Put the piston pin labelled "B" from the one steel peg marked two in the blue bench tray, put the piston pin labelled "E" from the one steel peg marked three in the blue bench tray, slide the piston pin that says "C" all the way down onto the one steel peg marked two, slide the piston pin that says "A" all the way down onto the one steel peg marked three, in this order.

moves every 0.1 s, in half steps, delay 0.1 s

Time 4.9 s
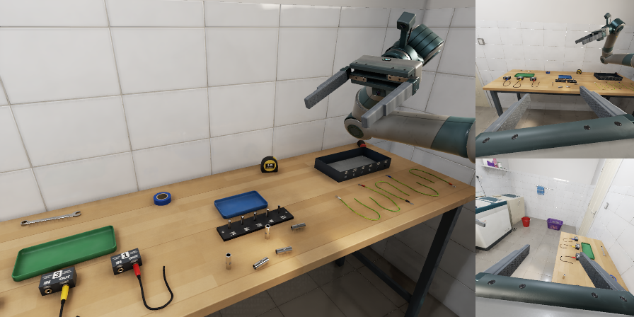C525 R546537383423541452446497584128e604569474 L561569263456524587586482549128e653611206

R504498499 L504498499
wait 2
R496512501501502497500
R488532502503504495500
R472562505505508488500
R460592507505512484500
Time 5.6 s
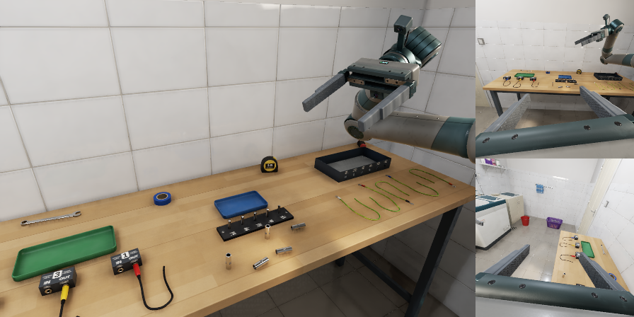C525 R544540383423543453447498585128e604570474 L561569263456524587586482549128e653611205

R448614508507514481500
R444626510508514480492
R442630510508514480500e513526500
R444630510508514480464
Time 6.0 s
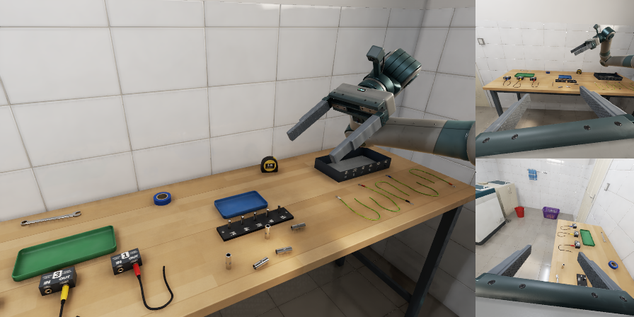C525 R535558384425552460453500589120e605576473 L561569263456524586586482549128e653611205

R444630510508516480500
R444630510508516479460
R442630510508514479463
R442630510508514479482
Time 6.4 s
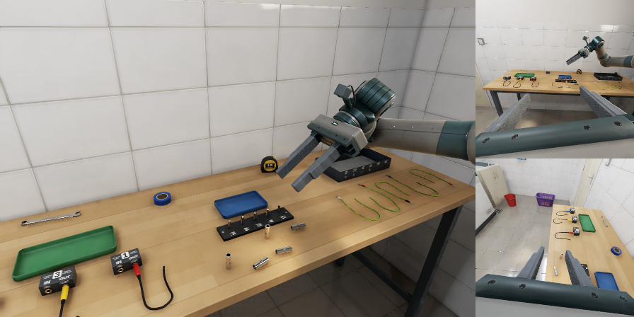C525 R524582386429564470462501592047e607577473 L561569263456524586586482549128e653611205

R446622509507514481500e482442502
R452606509506512486500e479436500
R458592512506512487500e474480490
R458592512506512486500e468542472
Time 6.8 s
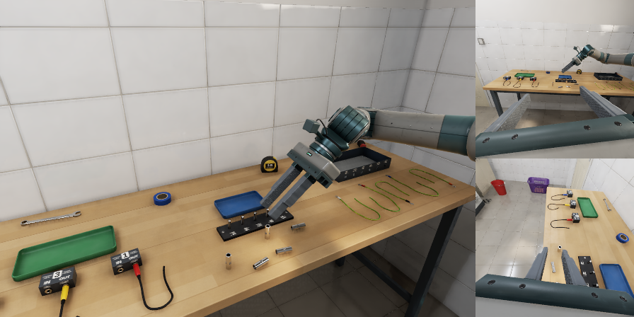C525 R516599387434571477468501595036e604571474 L561569263456524586586482549128e653611205

R453602511505512484500e459586450
R451606505505512484500
R454598500506510486500
R463572497505506490500
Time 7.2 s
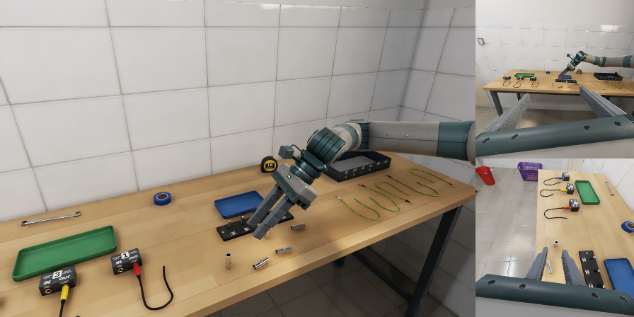C525 R508616389439578483475501597036e599580468 L561569263456524586586482549128e653611205

R478544497 L504498499
hold
R499506498
hold
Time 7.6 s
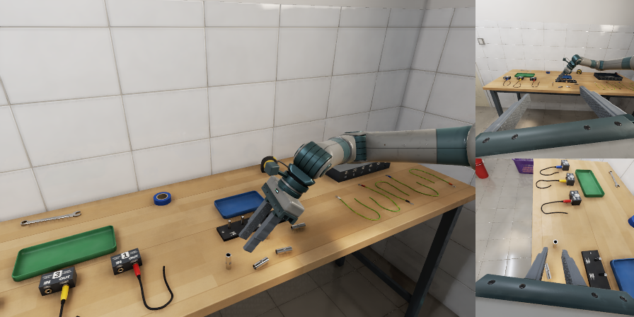C525 R504624388442580486476500597036e596588463 L561569263456524586586482549128e653611205

hold
hold
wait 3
R504494501
hold
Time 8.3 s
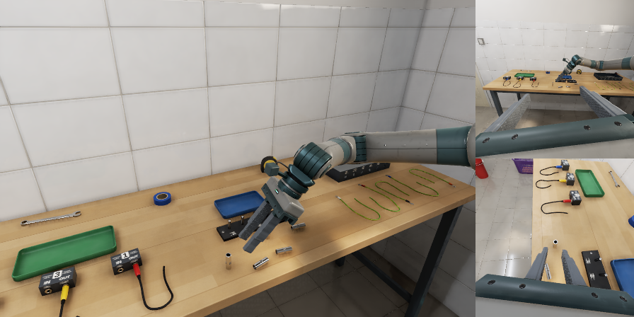C525 R504624388442580486476500597036e596588462 L561569263456524587586482549128e653611205

hold
hold
R499502498
R491510497
R474526492500502500500
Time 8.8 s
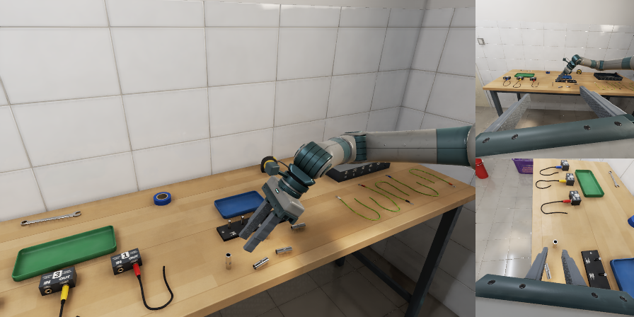C525 R504624388442580486476500597036e596588463 L561569263456524587586482549128e653611206

R456540489
R450550487
R451552486
R463542489
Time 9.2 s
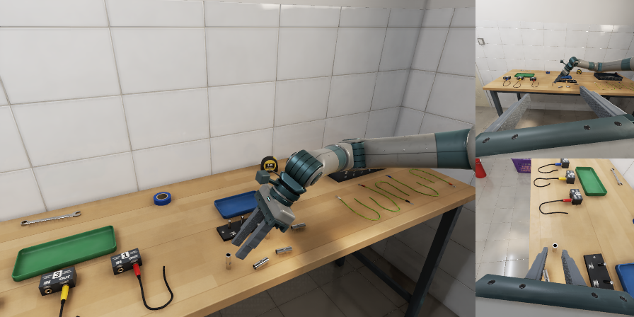C525 R498630387442580486477500597036e593594458 L561569263456524586586482549128e653611206

R477530493
R486516496
hold
R499502498
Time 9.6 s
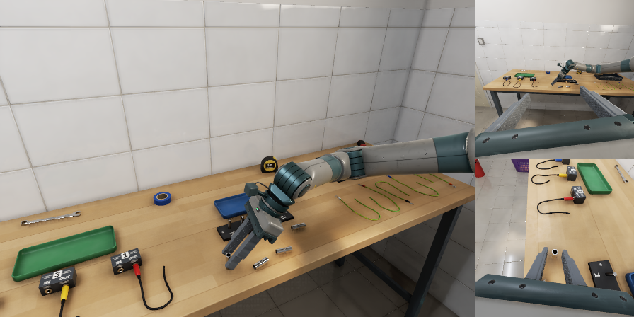C525 R493636386442580486477500597036e592598454 L561569263456524587586482549128e653611206

hold
hold
R502498499500500500464
hold
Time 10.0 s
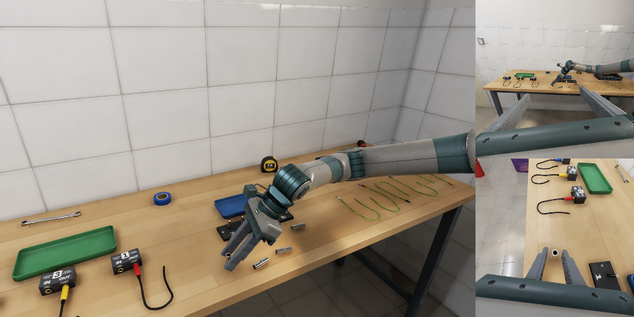C525 R492637386442580486477500597036e592599453 L561569263456524587586482549128e653611205

hold
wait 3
R504490501
R504478505501502502500
R502452520501508502500
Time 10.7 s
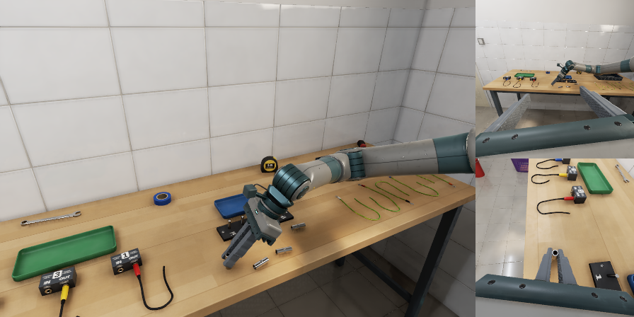C525 R492636386442580486477500597014e591598453 L561569263456524587586482549128e653611206

R503430543500514500500
R502420573500524500500
R501424602500530500500
R502444623500536500500
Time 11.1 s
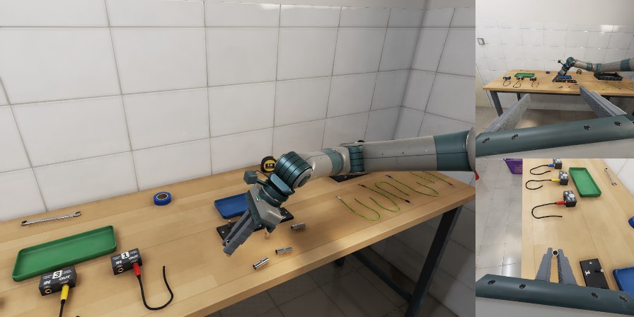C525 R492628391441580490484500599014e591594456 L561569263456524587586482549128e653611206

R502464636500540500500
R501482640500540500500
R500494643500542500500
R502506642500542500500
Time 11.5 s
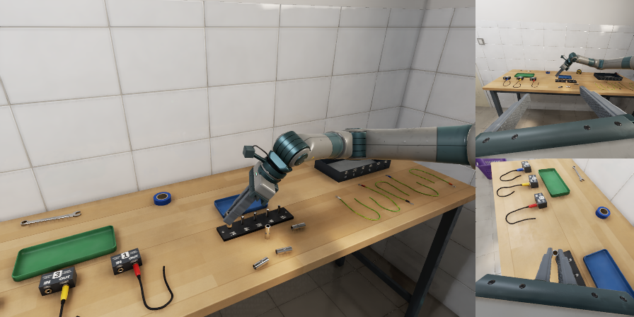C525 R492621412440580502505501600014e596584464 L561569263456524587586482549128e653611206

R501518640502542499500
R502532638503540501500
R504542629503538501500
R504550604503532501500
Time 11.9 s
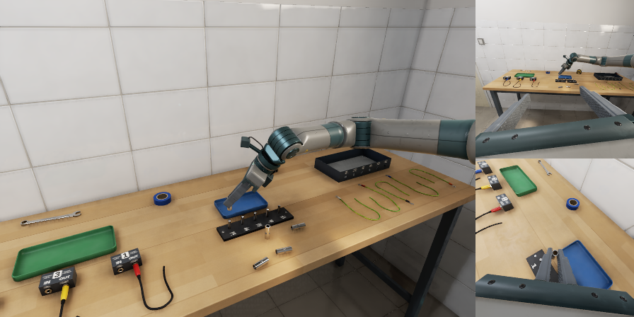C525 R491624435442580516527501596014e602577470 L561569263456524587586482549128e653611205

R505550574500524500500
R505546541500514500500
R504536518
R504524505
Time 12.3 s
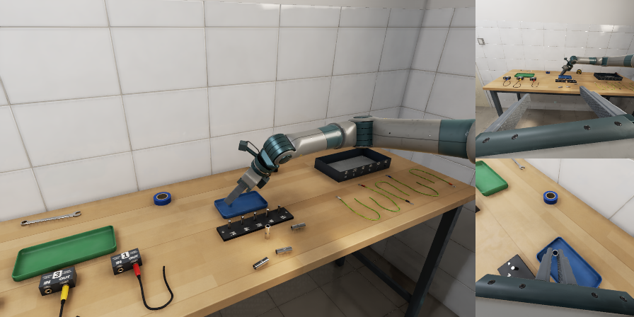C525 R491632449445580524541501591014e604578472 L561569263456524587586482549128e653611206

hold
R504504501
hold
hold
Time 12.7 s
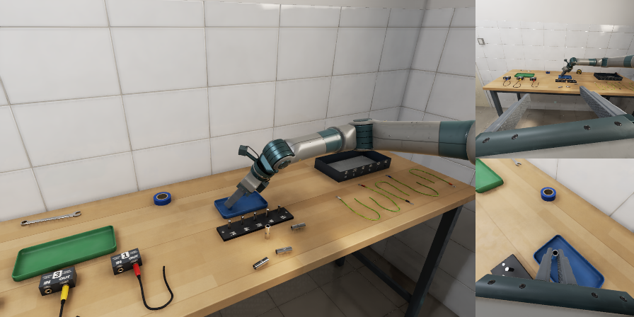C525 R491636450445580525542501591014e605580471 L561569263456524587586482549128e653611205

hold
R502498499500500500518
hold
hold
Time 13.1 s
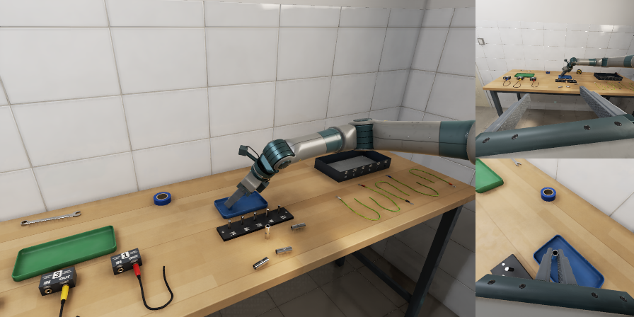C525 R491636450445580525542501591028e605580471 L561569263456524587586482549128e653611205

hold
R504496501
hold
hold
hold
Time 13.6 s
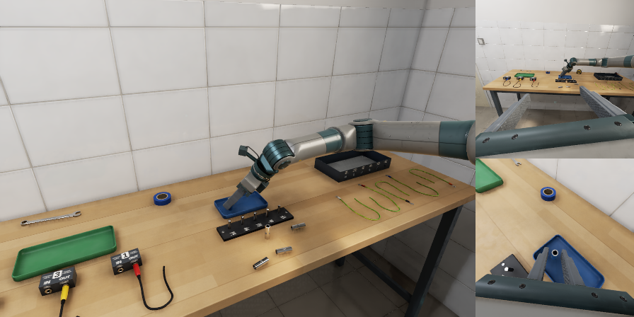C525 R491636450445580525542501591032e605580471 L561569263456524587586482549128e653611205

R508488498
R513478494
R522460489
R532450481
R547452464502502499500
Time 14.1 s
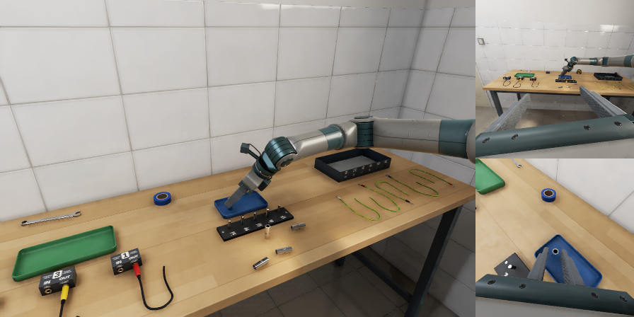C525 R493632449445580525542501591032e605578472 L561569263456524587586482549128e653611205

R562466444499504498500
R577478420
R589484404499504496503
R597486395499504496500
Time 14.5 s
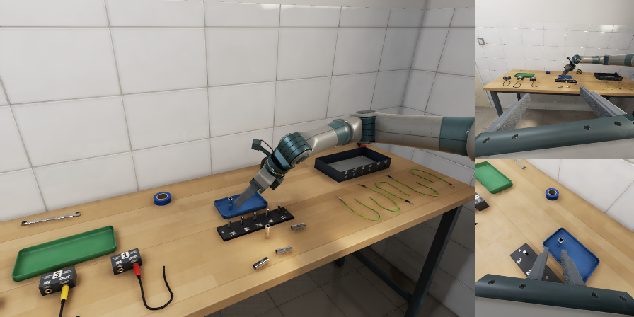C525 R502627439446580526544501590032e607574474 L561569263456524587586482549128e653611205

R600486392499506496504
R600488392
R595490396499506498500
R574498415499504498500e470552466
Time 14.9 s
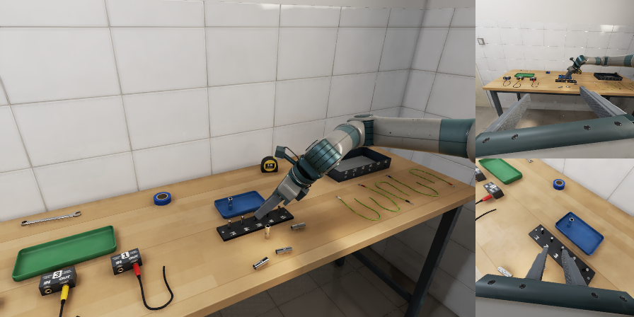C525 R518625422448581527546500589036e605577472 L561569263456524587586482549128e653611206

R549506438e471534469
R526510464499502498500e479516481
R512510484
hold
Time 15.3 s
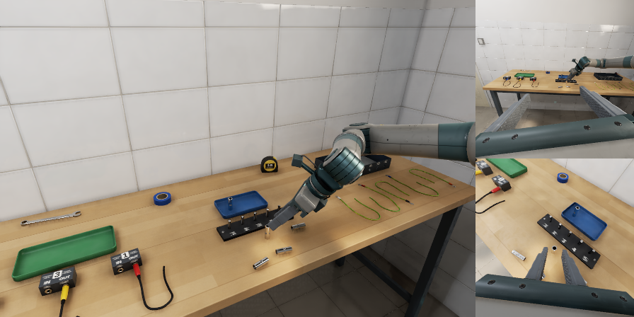C525 R526627413449581528548500588036e601583468 L561569263456524587586482549128e653611206

hold
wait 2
R497506503
R491516505
R482532510499500498500
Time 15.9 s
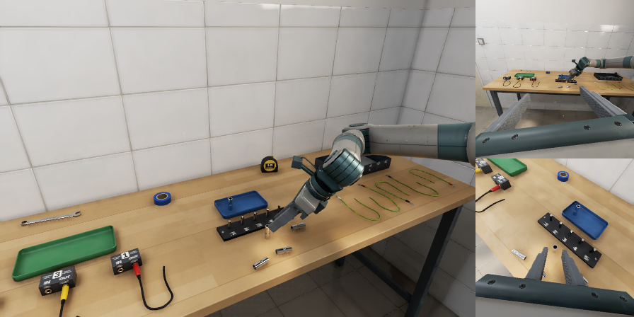C525 R525627412449582528548500588036e600583468 L561569263456524587586482549128e653611205

R477542514
R477540514
R481532512
R488518508
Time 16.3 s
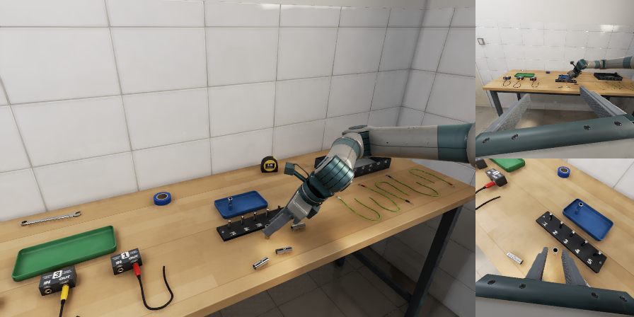C525 R521634415450582527548500588036e601586467 L561569263456524587586482549128e653611205

R495510504
hold
R502500499
hold
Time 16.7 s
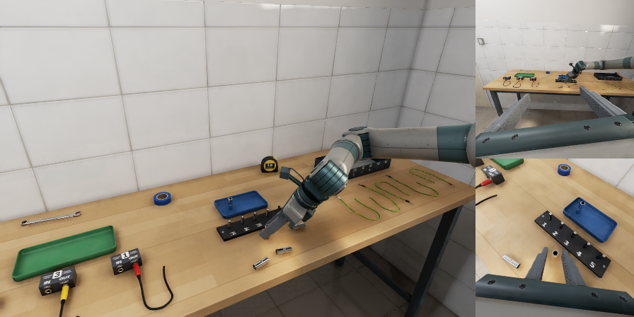C525 R520637415450582527548500588036e601586467 L561569263456524587586482549128e653611205

R502498499500500500464
hold
hold
hold
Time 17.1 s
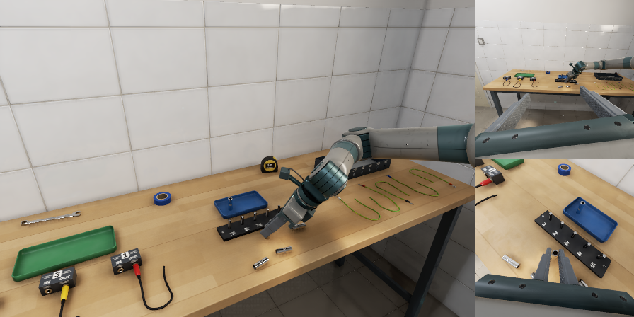C525 R520637415450582527548500588014e601587467 L561569263456524587586482549128e653611206

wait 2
R502488499
R501476504
R497450522501498502500
R490430541
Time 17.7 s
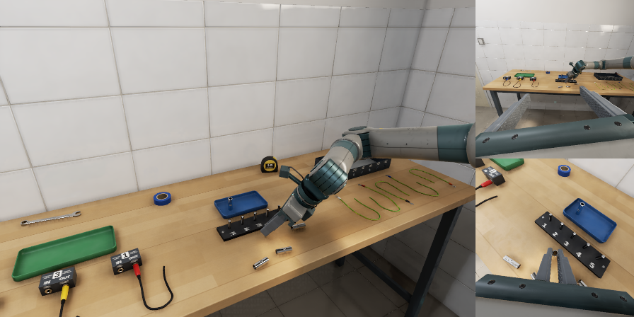C525 R520635416450582527548500588014e601586467 L561569263456524587586482549128e653611205

R488432548500496500500
R487450546
R490466541
R491474537e510430518
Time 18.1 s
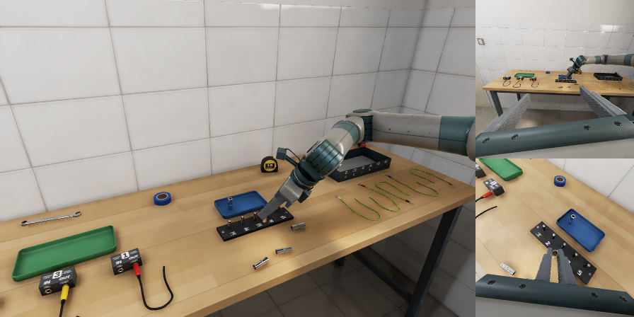C525 R517625424450582526546500589014e603570473 L561569263456524587586482549128e653611205

R490476535e514450517
R491478532500498500500
R488480542
R481492571501496502500
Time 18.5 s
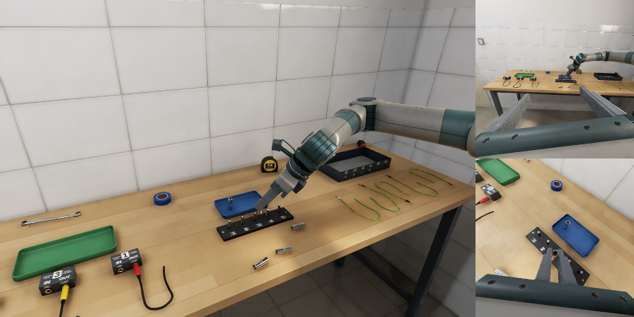C525 R515622428450582526546500589014e605564475 L561569263456523587586482549128e653611206

R470506602e551592509
R467526626501496502500e555584508
R465538627
R471548606503496501500
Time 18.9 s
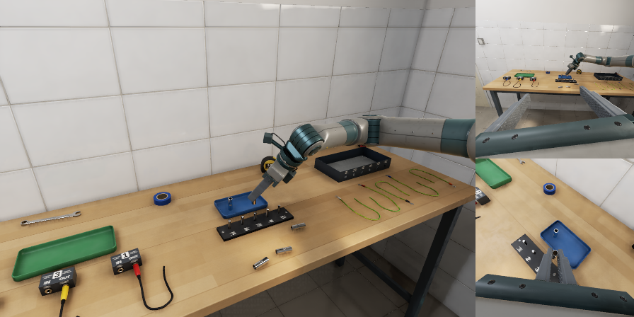C525 R509625447449583524543501590014e615581477 L561569263456524587586482549128e653611206

R478552576 L503498497
R487546544
R496538520
R500524506
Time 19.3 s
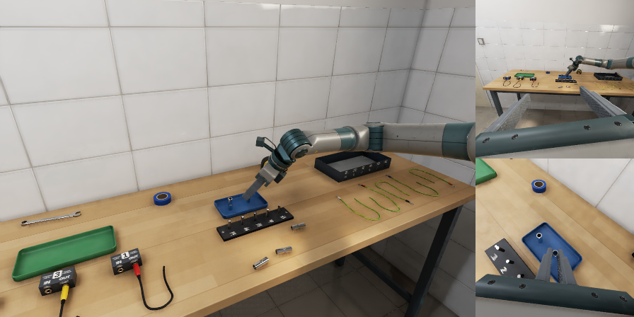C525 R506633456448582524542500591014e618585477 L561569263456524587586482549128e653611205

R503514501
hold
hold
hold
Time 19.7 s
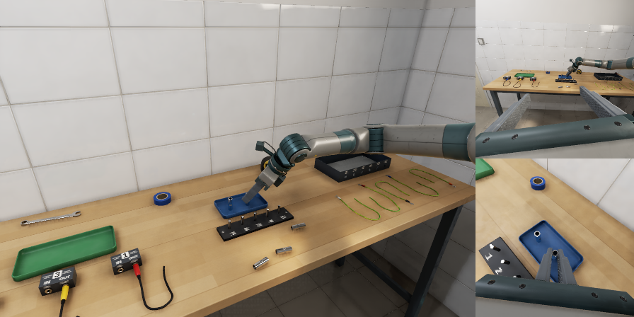C525 R506636457448582524542500591014e618586477 L561569263456524587586482549128e653611205

hold
hold
R502496499500500500518
hold
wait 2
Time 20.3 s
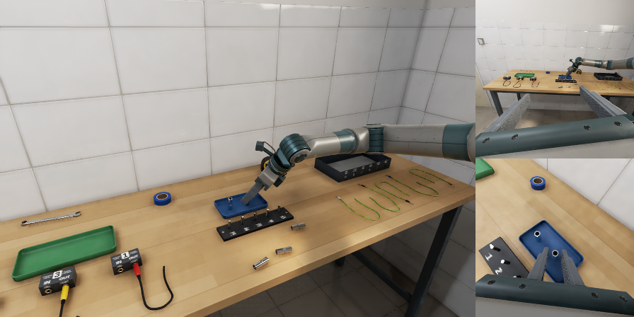C525 R506636457448582524542500591032e618586476 L561569263456524587586482549128e653610205

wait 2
R506488498
R510478497
R517456493
R522440491
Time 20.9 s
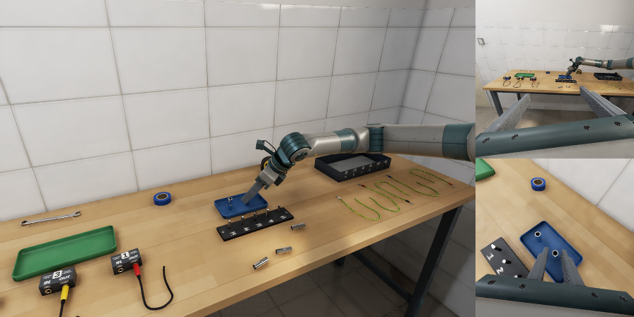C525 R507634457448582524542500591032e618586477 L561569263456524587586482549128e653610205

R524440488501498502500
R522452483501496502500
R528474462499486503500
R536488436499474504500
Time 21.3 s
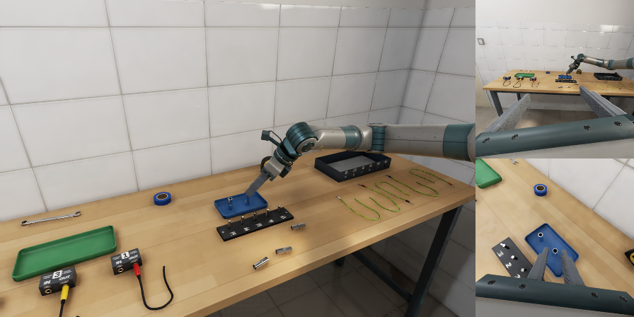C525 R510625454447582523540500592032e620586477 L561569263456524587586482549128e653611205

R548498409500464506500e537530503
R558500387501458510503e541530504
R563502375501454510500
R565504370501452510500
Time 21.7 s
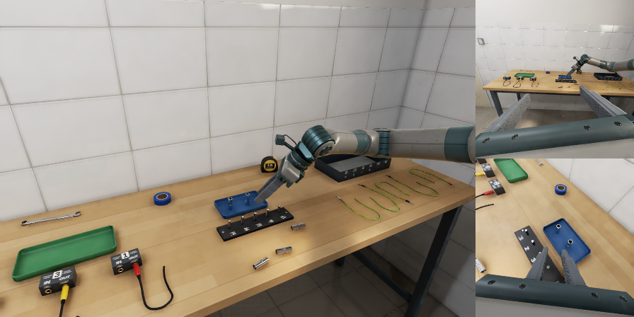C525 R518625437439579511519501598035e627592478 L561569263456524587586482549128e653611205

R565504368501452508500
R565506368499452509500e527520498
R563514368499452509500e523516499
R558522374499452509500e518514498
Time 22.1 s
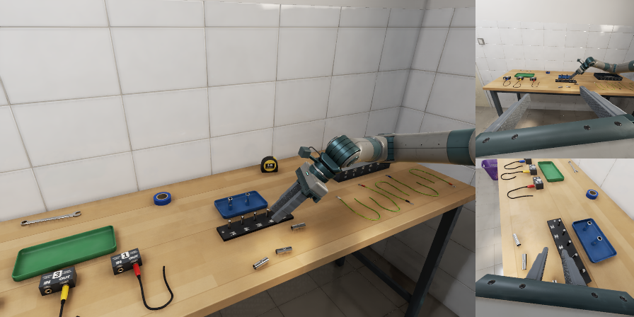C525 R527626419435576497496501600035e631595477 L561569263456524587586482549128e653611205

R546530395501460508500e512514498
R533532420500468506500e510512499
R518528452499480504500
R511518475
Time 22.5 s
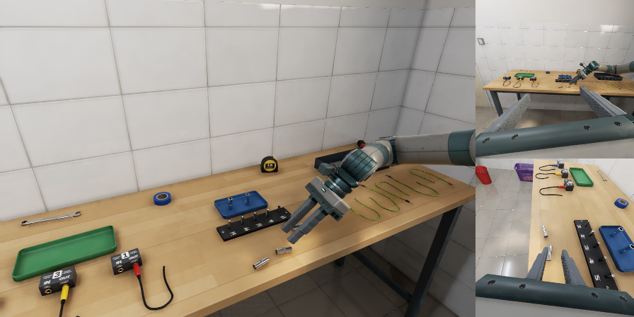C525 R534632402434573482474500596035e634598477 L561569263456524587586482549128e653610205

hold
hold
hold
R502498499
hold
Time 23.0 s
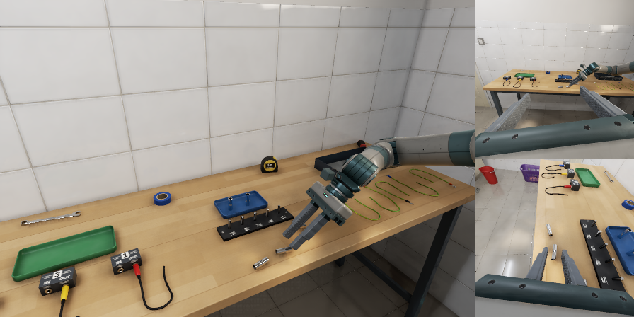C525 R535633401434573481472500596035e634599477 L561569263456524587586482549128e653610205

hold
R497504499
R495510497
R491520497
R491526497499500498500
R491524497
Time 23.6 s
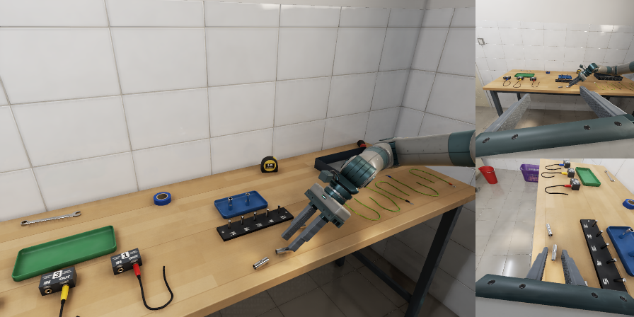C525 R534635401434573481472500596035e634599476 L561569263456524587586482549128e653610205

R493520498
R497512497
hold
hold
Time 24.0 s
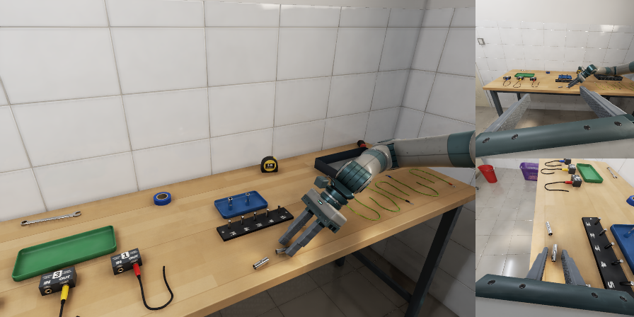C525 R532639400435573481472500596035e633601475 L561569263456524587586482549128e653610205

hold
R502498499500500500465
hold
hold
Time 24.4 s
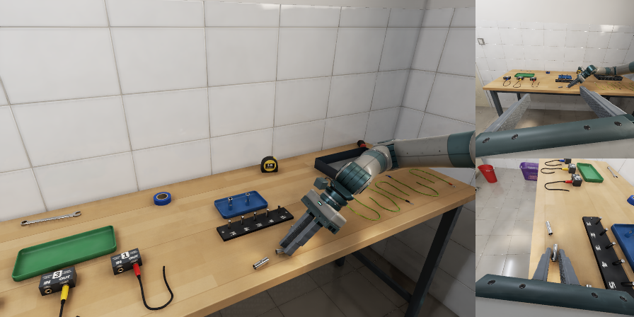C525 R532640400435573481472500596014e633601475 L561569263456524587586482549128e653610205

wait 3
R502488499
R502478499503498501500
R497464505513488500500e471452514
R493460511525478498500e454422521
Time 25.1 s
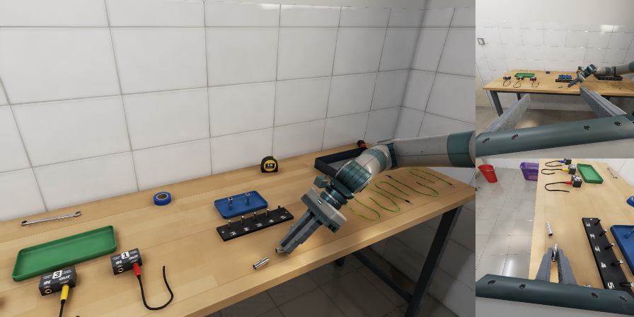C525 R532638400435573481471500596014e632600476 L561569263456524587586482549128e653610205

R485464518539464496500
R478472522551454496500
R473478526557446494500
R471480528561444495500
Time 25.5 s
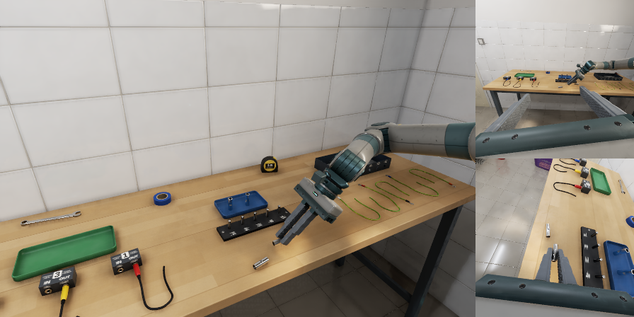C525 R528633404441579486449477583014e622582479 L561569263456524587586482549128e653611205

R469482529561444495500
R472482530561444495500
R472482530561444495500
R472482530561444495500
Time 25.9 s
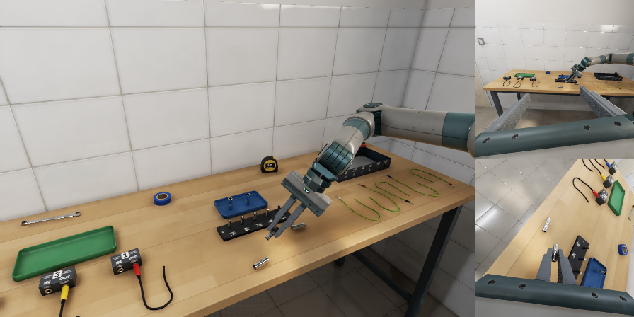C525 R524631408445584495429457555014e614570479 L561569263456524587586482549128e653611205

R470482531561444495500
R470482531561442495500
R470482531561442495500
R472480530563444494500
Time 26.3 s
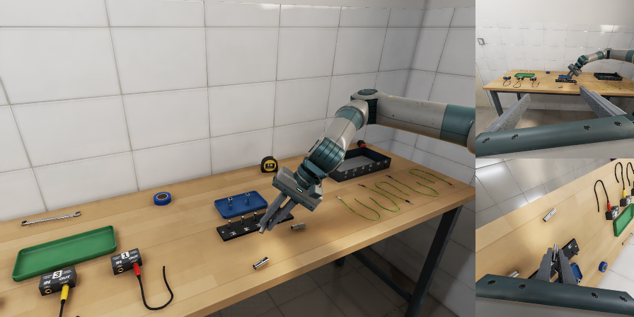C525 R518628413448585507416447513014e605558476 L561569263456524587586482549128e653611205

R472480530563444494500
R472482530563444494500
R472482530561444495500e467460475
R472482532561444495500
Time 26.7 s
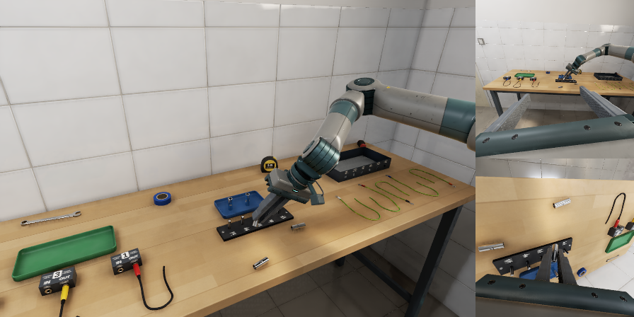C525 R512626418446581521419455463014e598547471 L561569263456524587586482549128e653611205

R471482533561444495500
R471482533561444495500
R472484530561444495500
R474488529560446496500
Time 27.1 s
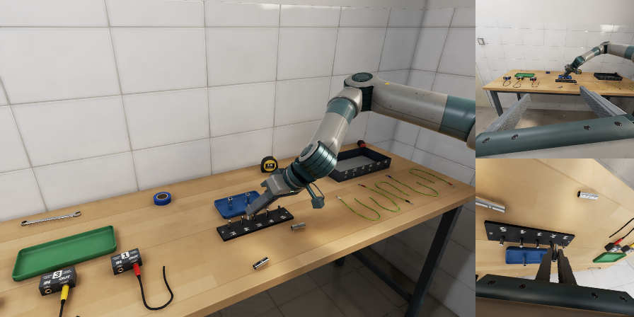C525 R508624423441575529433473431014e595544469 L561569263456524587586482549128e653611205

R478496524551452496500
R485504518539464498500
R493506511525478498500
R497504505
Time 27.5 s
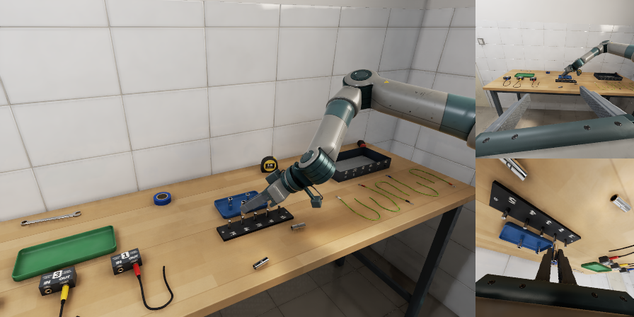C525 R504624427434568532454498411014e594542467 L561569263456524587586482549128e653611205

R501502502
hold
hold
hold
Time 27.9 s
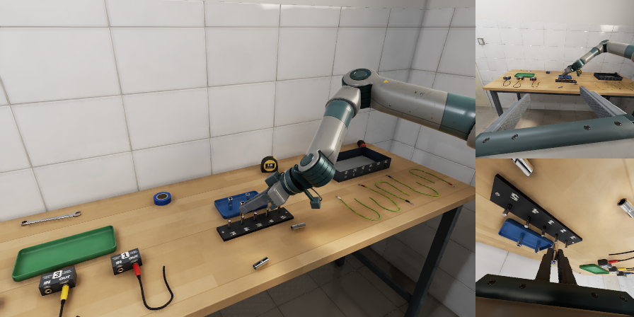C525 R504625427434567533455500410014e593541467 L561569263456524587586482549128e653611205

hold
R504500499
R504502501500498500500
R504504501
R503504501
R502504499500500500500
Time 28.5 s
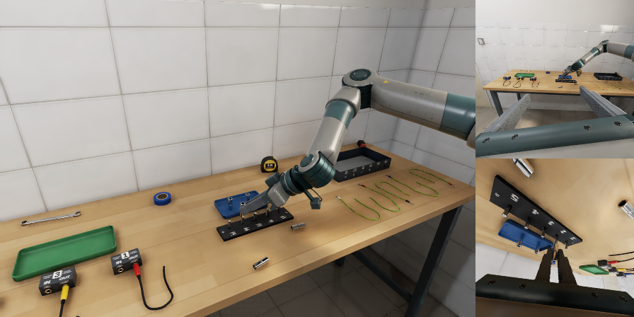C525 R504625427434567532456500410014e594542467 L561569263456524587586482549128e653611205

R502506499
R502508499
R502510499
R504510499
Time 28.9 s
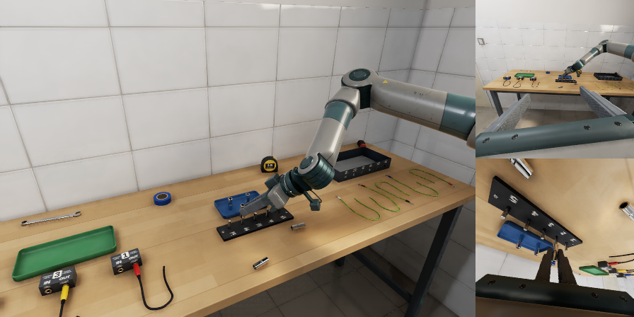C525 R504627427434568532456500410014e593541466 L561569263456524587586482549128e653611205

R504510499
R504510499
R504510499
R503510501
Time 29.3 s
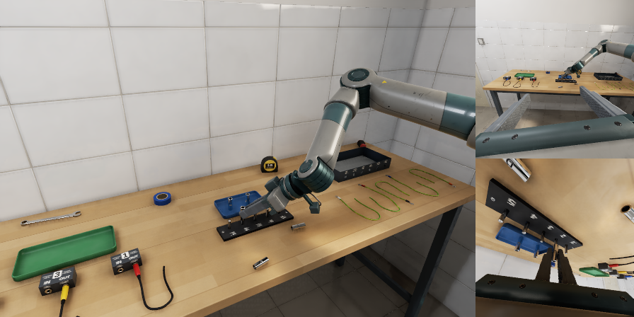C525 R504629427434568532456500410014e591541465 L561569263456524587586482549128e653611205

R503510501
R503510501
R504510499
R502508499
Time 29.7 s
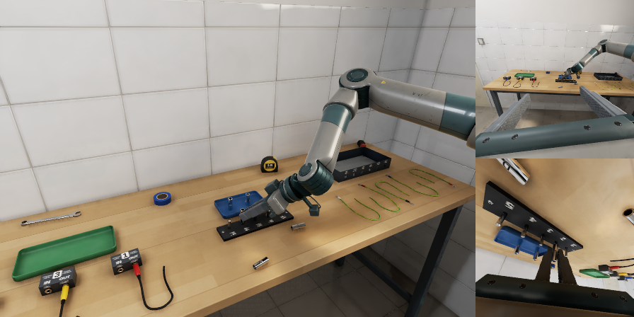C525 R504631427434568532456500410014e591541465 L561569263456524587586482549128e653611205

R502508499
R502508499
R504506499
R504502499
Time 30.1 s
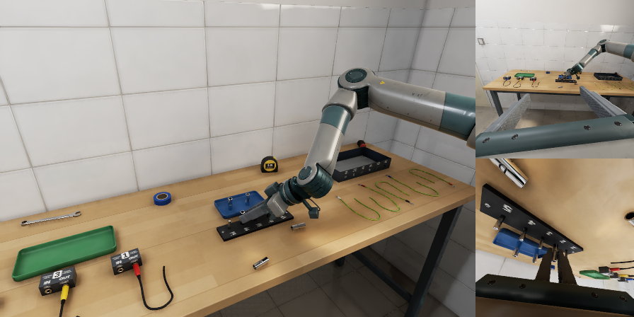C525 R504633427434568532456500410014e589541464 L561569263456524587586482549128e653611205

hold
hold
R503500501499500498514
R503500501499500498511e497504499
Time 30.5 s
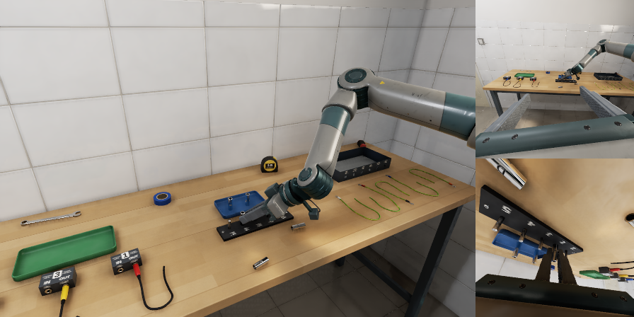C525 R504634427434567533456500410014e589541463 L561569263456524587586482549128e653611205

R503500501500500500500
R504498499
hold
hold
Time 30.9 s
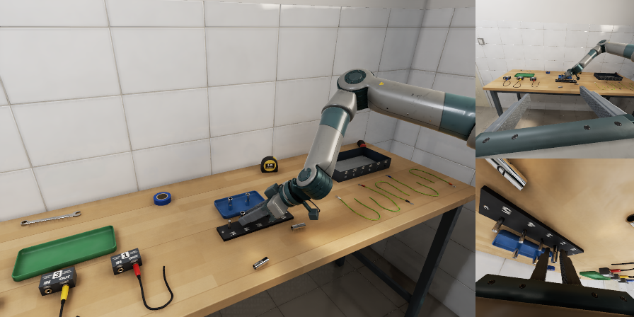C525 R504634427434568533456500410025e589542464 L561569263456524587586482549128e653610205

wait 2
R506490498
R513482496
R522466491
R531456484500496500500
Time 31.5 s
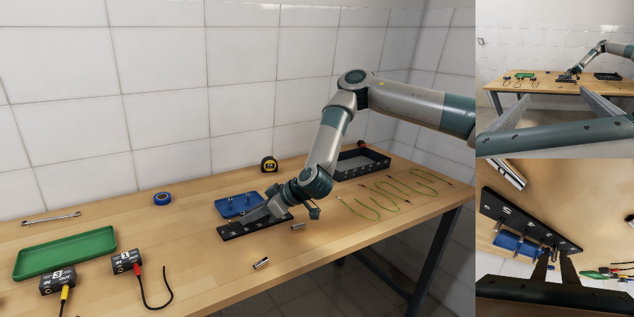C525 R504633427434568532456500410025e591542465 L561569263456524587586482549128e653610205

R533460471499482498500
R529472459501466497500
R526488443501448496500
R527498426501434496506e591636555
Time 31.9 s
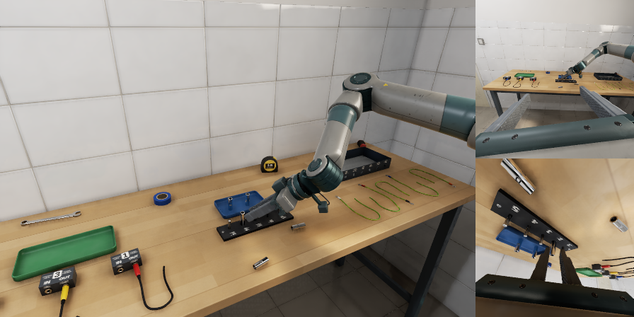C525 R509628422431568525467501406025e600550472 L561569263456523587586482549128e653610205

R527504416501424496500e592642544
R527504414501422497504e577610530
R526500412499420498500e557562520
R526500412499420498500e535526512
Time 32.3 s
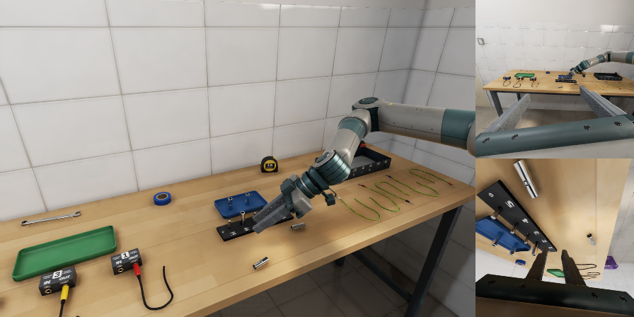C525 R513629411429571500501501400035e611567478 L561569263456524587586482549128e653611205

R527502414499420496500e514498506
R524506419499424496500
R516512432499438496500
R509516449499454498500
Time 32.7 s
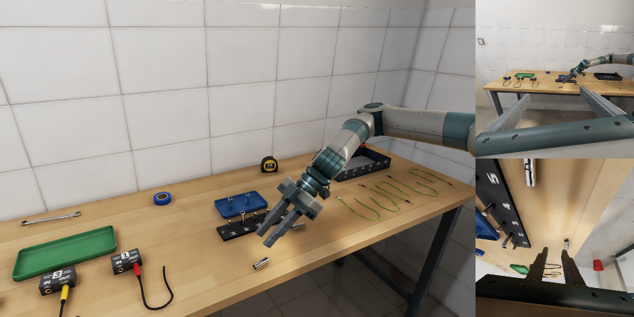C525 R517630395440573467548500412035e614568479 L561569263456524587586482549128e653610205

R502514468500472500500
R503512484
R502506493500494500500
R504502499
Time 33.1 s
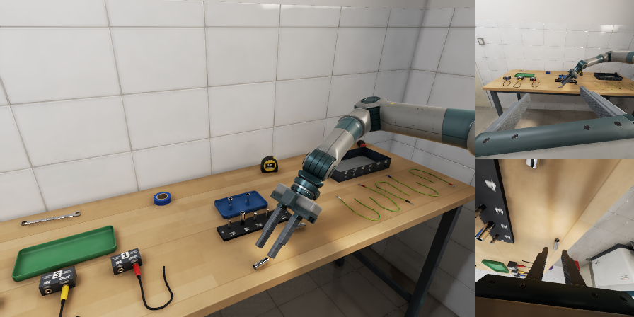C525 R517633390446573458562500421035e611564478 L561569263456524587586482549128e653610205

hold
hold
hold
R501502497
R498510494
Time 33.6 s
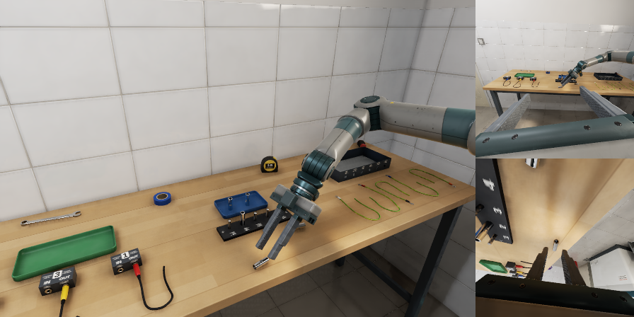C525 R517633390447573458562500422035e611564478 L561569263456524587586482549128e653610205

R493518492
R493524492
R495524491
R498520494
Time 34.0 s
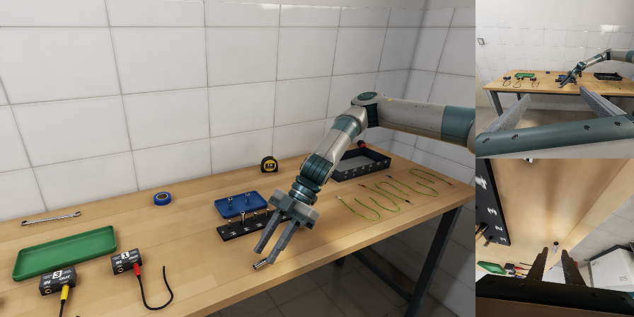C525 R516637389447573458562500422035e608561477 L561569263456524586586482549128e653610205

R499512496
R499506498
hold
hold
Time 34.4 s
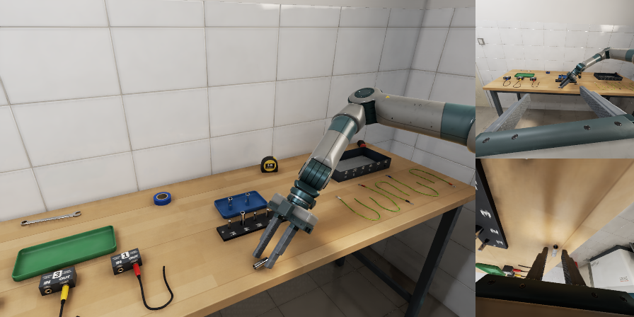C525 R515639388447573458562500422035e604557475 L561569263456524587586482549128e653610205

hold
R504496501500500500465
hold
hold
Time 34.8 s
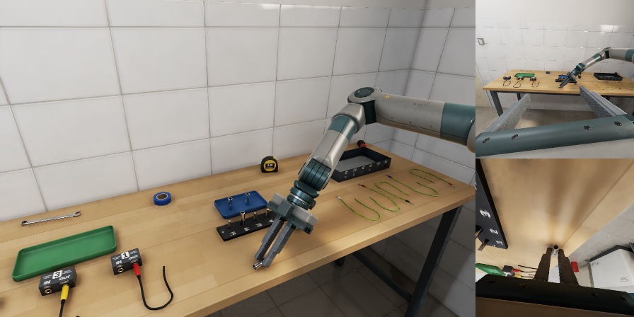C525 R515639388447573458562500422014e604557475 L561569263456524587586482549128e653610205

hold
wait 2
R502486499
R503476501497502499500
R502466508489512493500
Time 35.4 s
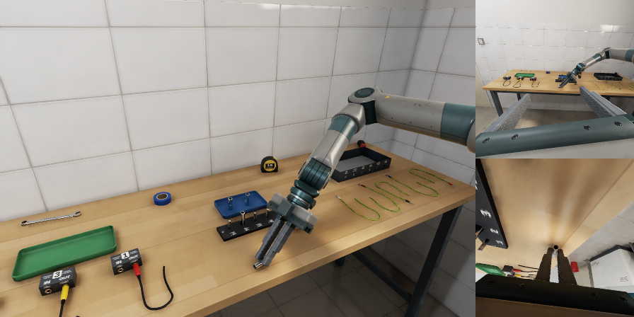C525 R515639388447573458562500422014e604557475 L561569263456524587586482549128e653610205

R502462514481524485500
R502466525471538476500
R500474534463548470500
R500480540457556465500
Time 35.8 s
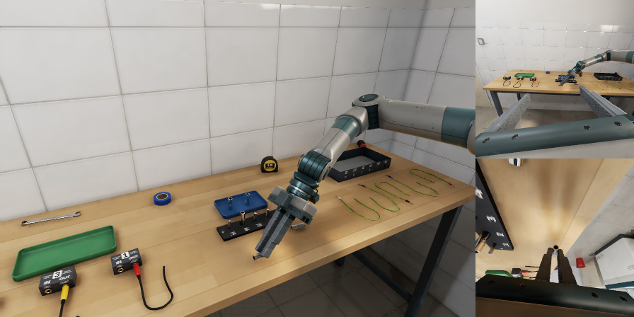C525 R515633391447573457550486414014e609562477 L561569263456524587586482549128e653610205

R501484542455558464500e535542510
R503486543454558462500e532536509
R501484544454558462500e532538507
R501484542454560462500e529536505
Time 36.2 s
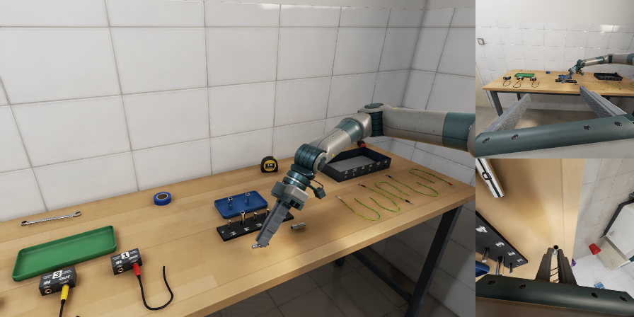C525 R515631398448573455515456411014e616570479 L561569263456524587586482549128e653610205

R501484542454560462500e528536503
R503486541454560462500e526532502
R503486541454558462500
R501486542455558464500
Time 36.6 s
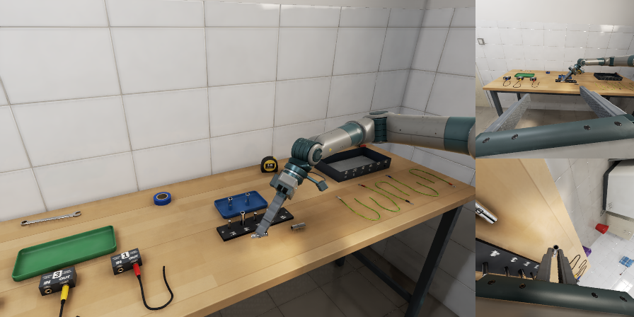C525 R515629405449573454475436427014e621577480 L561569263456524587586482549128e653610205

R501486544455560464500
R501486544454560462500
R501486544454560462500
R503484541454558462500
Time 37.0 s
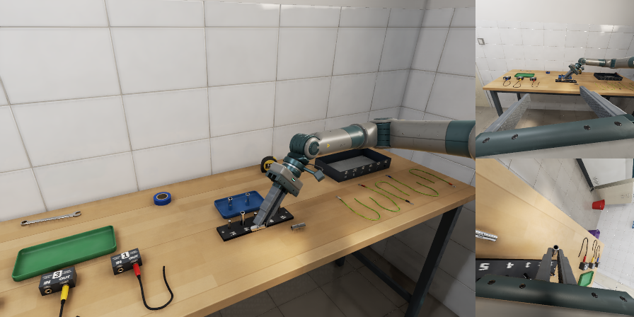C525 R514627413449571452437431464014e627583480 L561569263456524587586482549128e653610205

R501484542454558462500
R503484541454558462500
R501486542454560462500e513508502
R501486542454560462500
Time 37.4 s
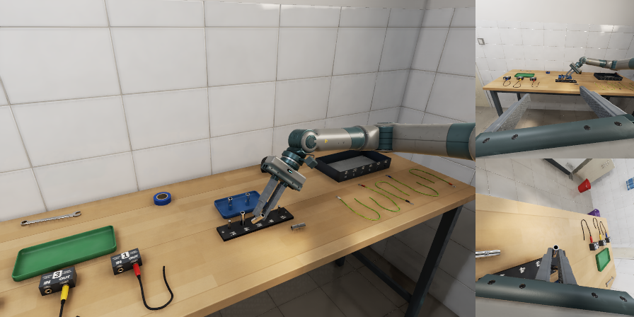C525 R514625419448570451420440500014e629586480 L561569263456524587586482549128e653610205

R503486541454560462500
R503484541455560464500
R503484541457560463500
R501488542457558463500
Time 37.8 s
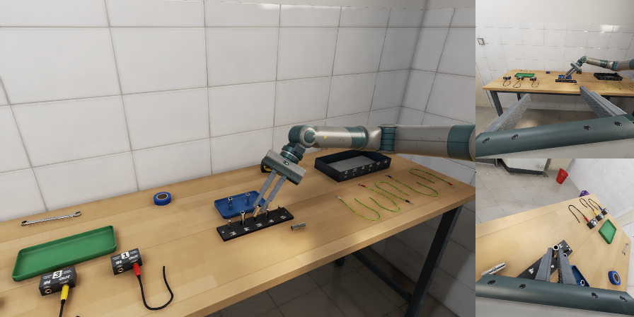C525 R514623426446569451416464541014e632588481 L561569263456524587586482549128e653611205

R500492540457556463500
R502500533462548468500
R501506523469538476500
R502506512481524485500
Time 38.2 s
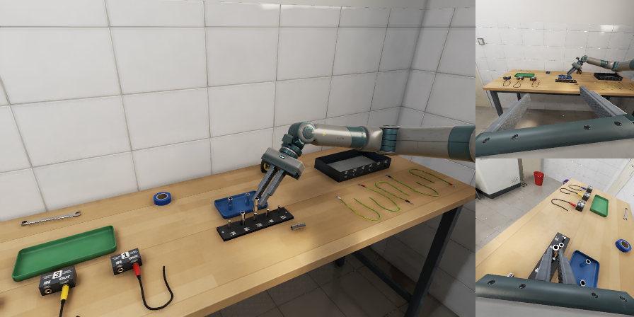C525 R514623432445568451429492570014e634589481 L561569263456524587586482549128e653611205

R502506506
R503502501497506499500
R502500499500502500500
hold
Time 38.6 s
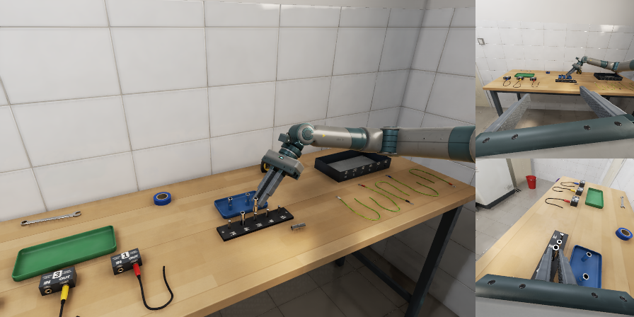C525 R514624433444568452435500576014e634590480 L561569263456524587586482549128e653611205

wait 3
R504498499
R504500501
R504504501
R504506501
R504508499
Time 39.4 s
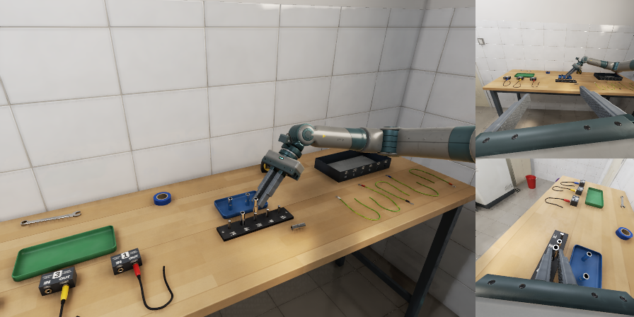C525 R514625433444568452435500576014e635590480 L561569263456524587586482549128e653611205

R504508499
R502510499
R502510499
R502510499
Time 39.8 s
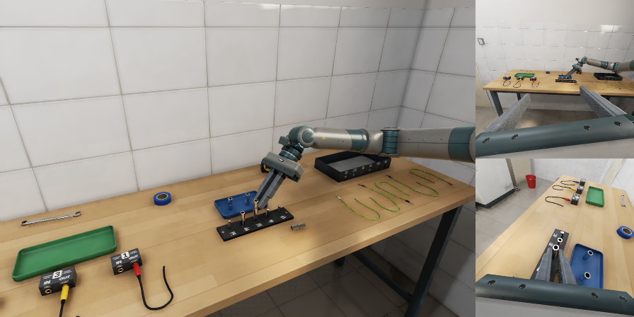C525 R514627433445568452435500576014e635591480 L561569263456524587586482549128e653611205

R502510499
R502510499
R504510499
R504512499
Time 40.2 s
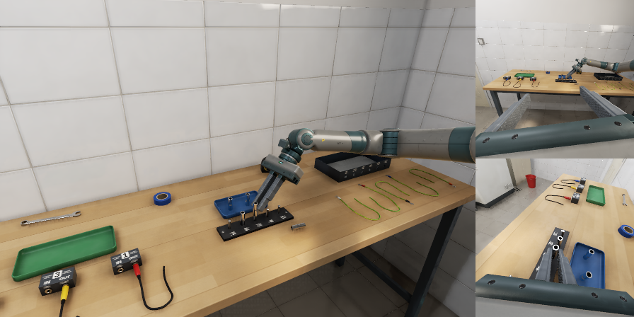C525 R514629433444568452434500576014e635592480 L561569263456524587586482549128e653611205

R504512499e496494501
R502510499e496494501
R502510499
R502510499
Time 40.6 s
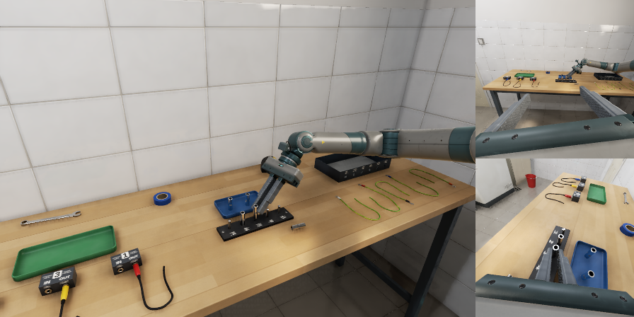C525 R514631433445568452435500576014e635592480 L561569263456524587586482549128e653610205

R502510499
R504508499
R504506499
hold
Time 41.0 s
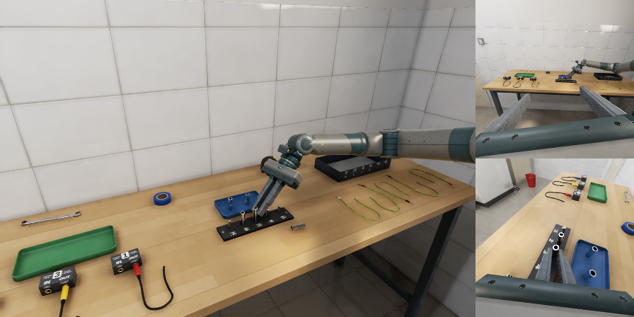C525 R514634433444568452435500576014e635592480 L561569263456524587586482549128e653610205

R502500499
hold
hold
R502500499502500499518
hold
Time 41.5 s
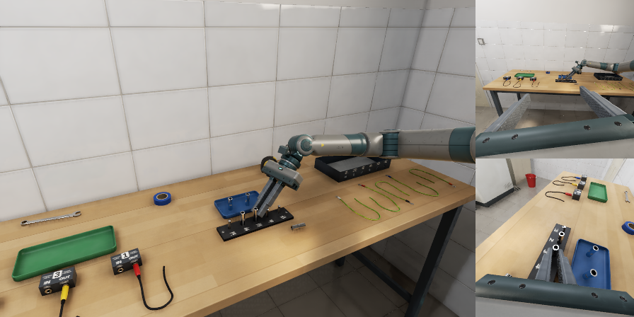C525 R514634433444568452434500576014e635592480 L561569263456524587586482549128e653610205

hold
R504496499500500500500
R504494499
R504488501
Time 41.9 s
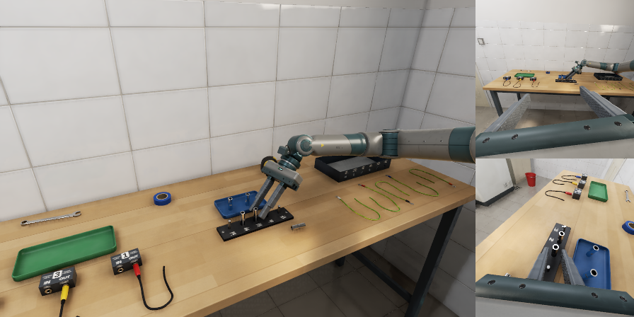C525 R514634433445568452434500576032e635592480 L561569263456524587586482549128e653610205

R505478503
R510456505
R516432512501500497500
R530410522508500491500
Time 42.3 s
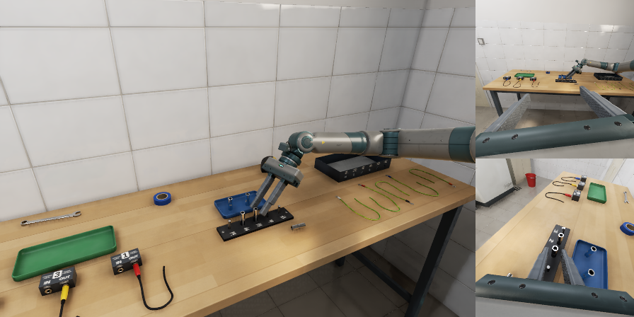C525 R515630434445568452435500576032e636592480 L561569263456524587586482549128e653610205

R542398533513500483500
R547402535517500480500
R545412534515500482500
R530438522511500488500
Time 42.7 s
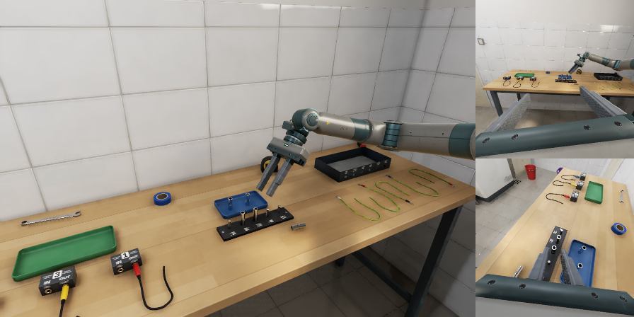C525 R520615439450575457435500576032e636586482 L561569263456523587586482549128e653611205

R519462513
hold
R504492501501500497500
hold
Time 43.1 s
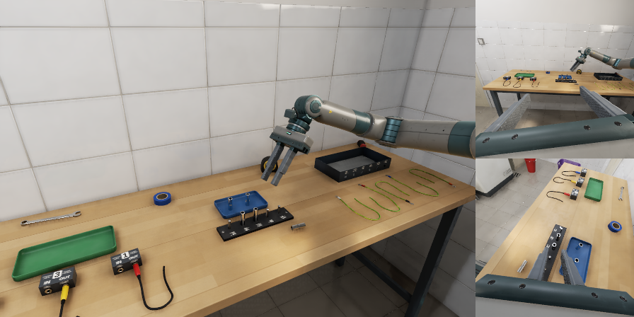C525 R523609441453579460435500576032e635582483 L561569263456524587586482549128e653611205

R502496499
hold
hold
hold
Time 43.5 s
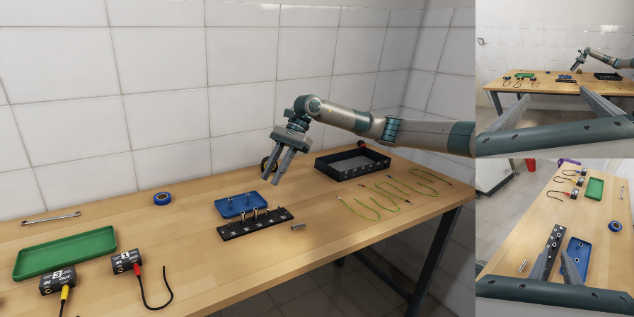C525 R523609441454579460435500576032e634582483 L561569263456524587586482549128e653610205

hold
hold
hold
hold
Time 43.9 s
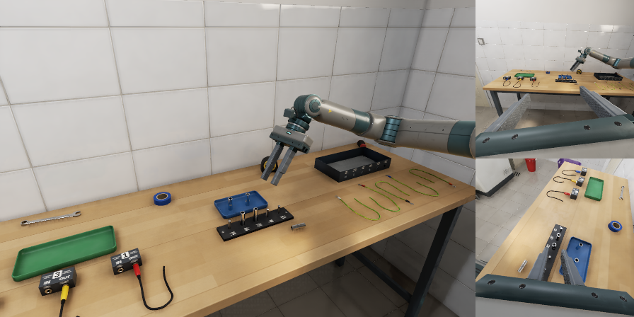C525 R523609441454579460435500576032e634582483 L561569263456524587586482549128e653610205

hold
hold
hold
hold
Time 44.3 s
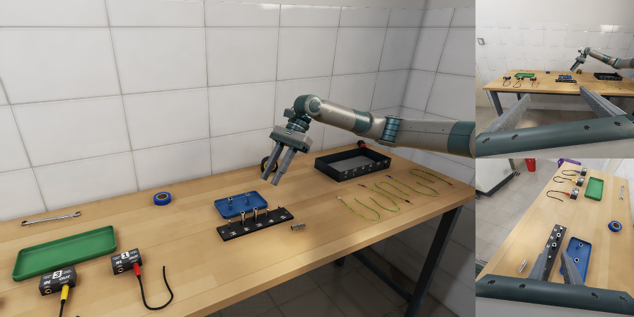C525 R523609441454579460435500576032e634582483 L561569263456524587586482549128e653610205

done
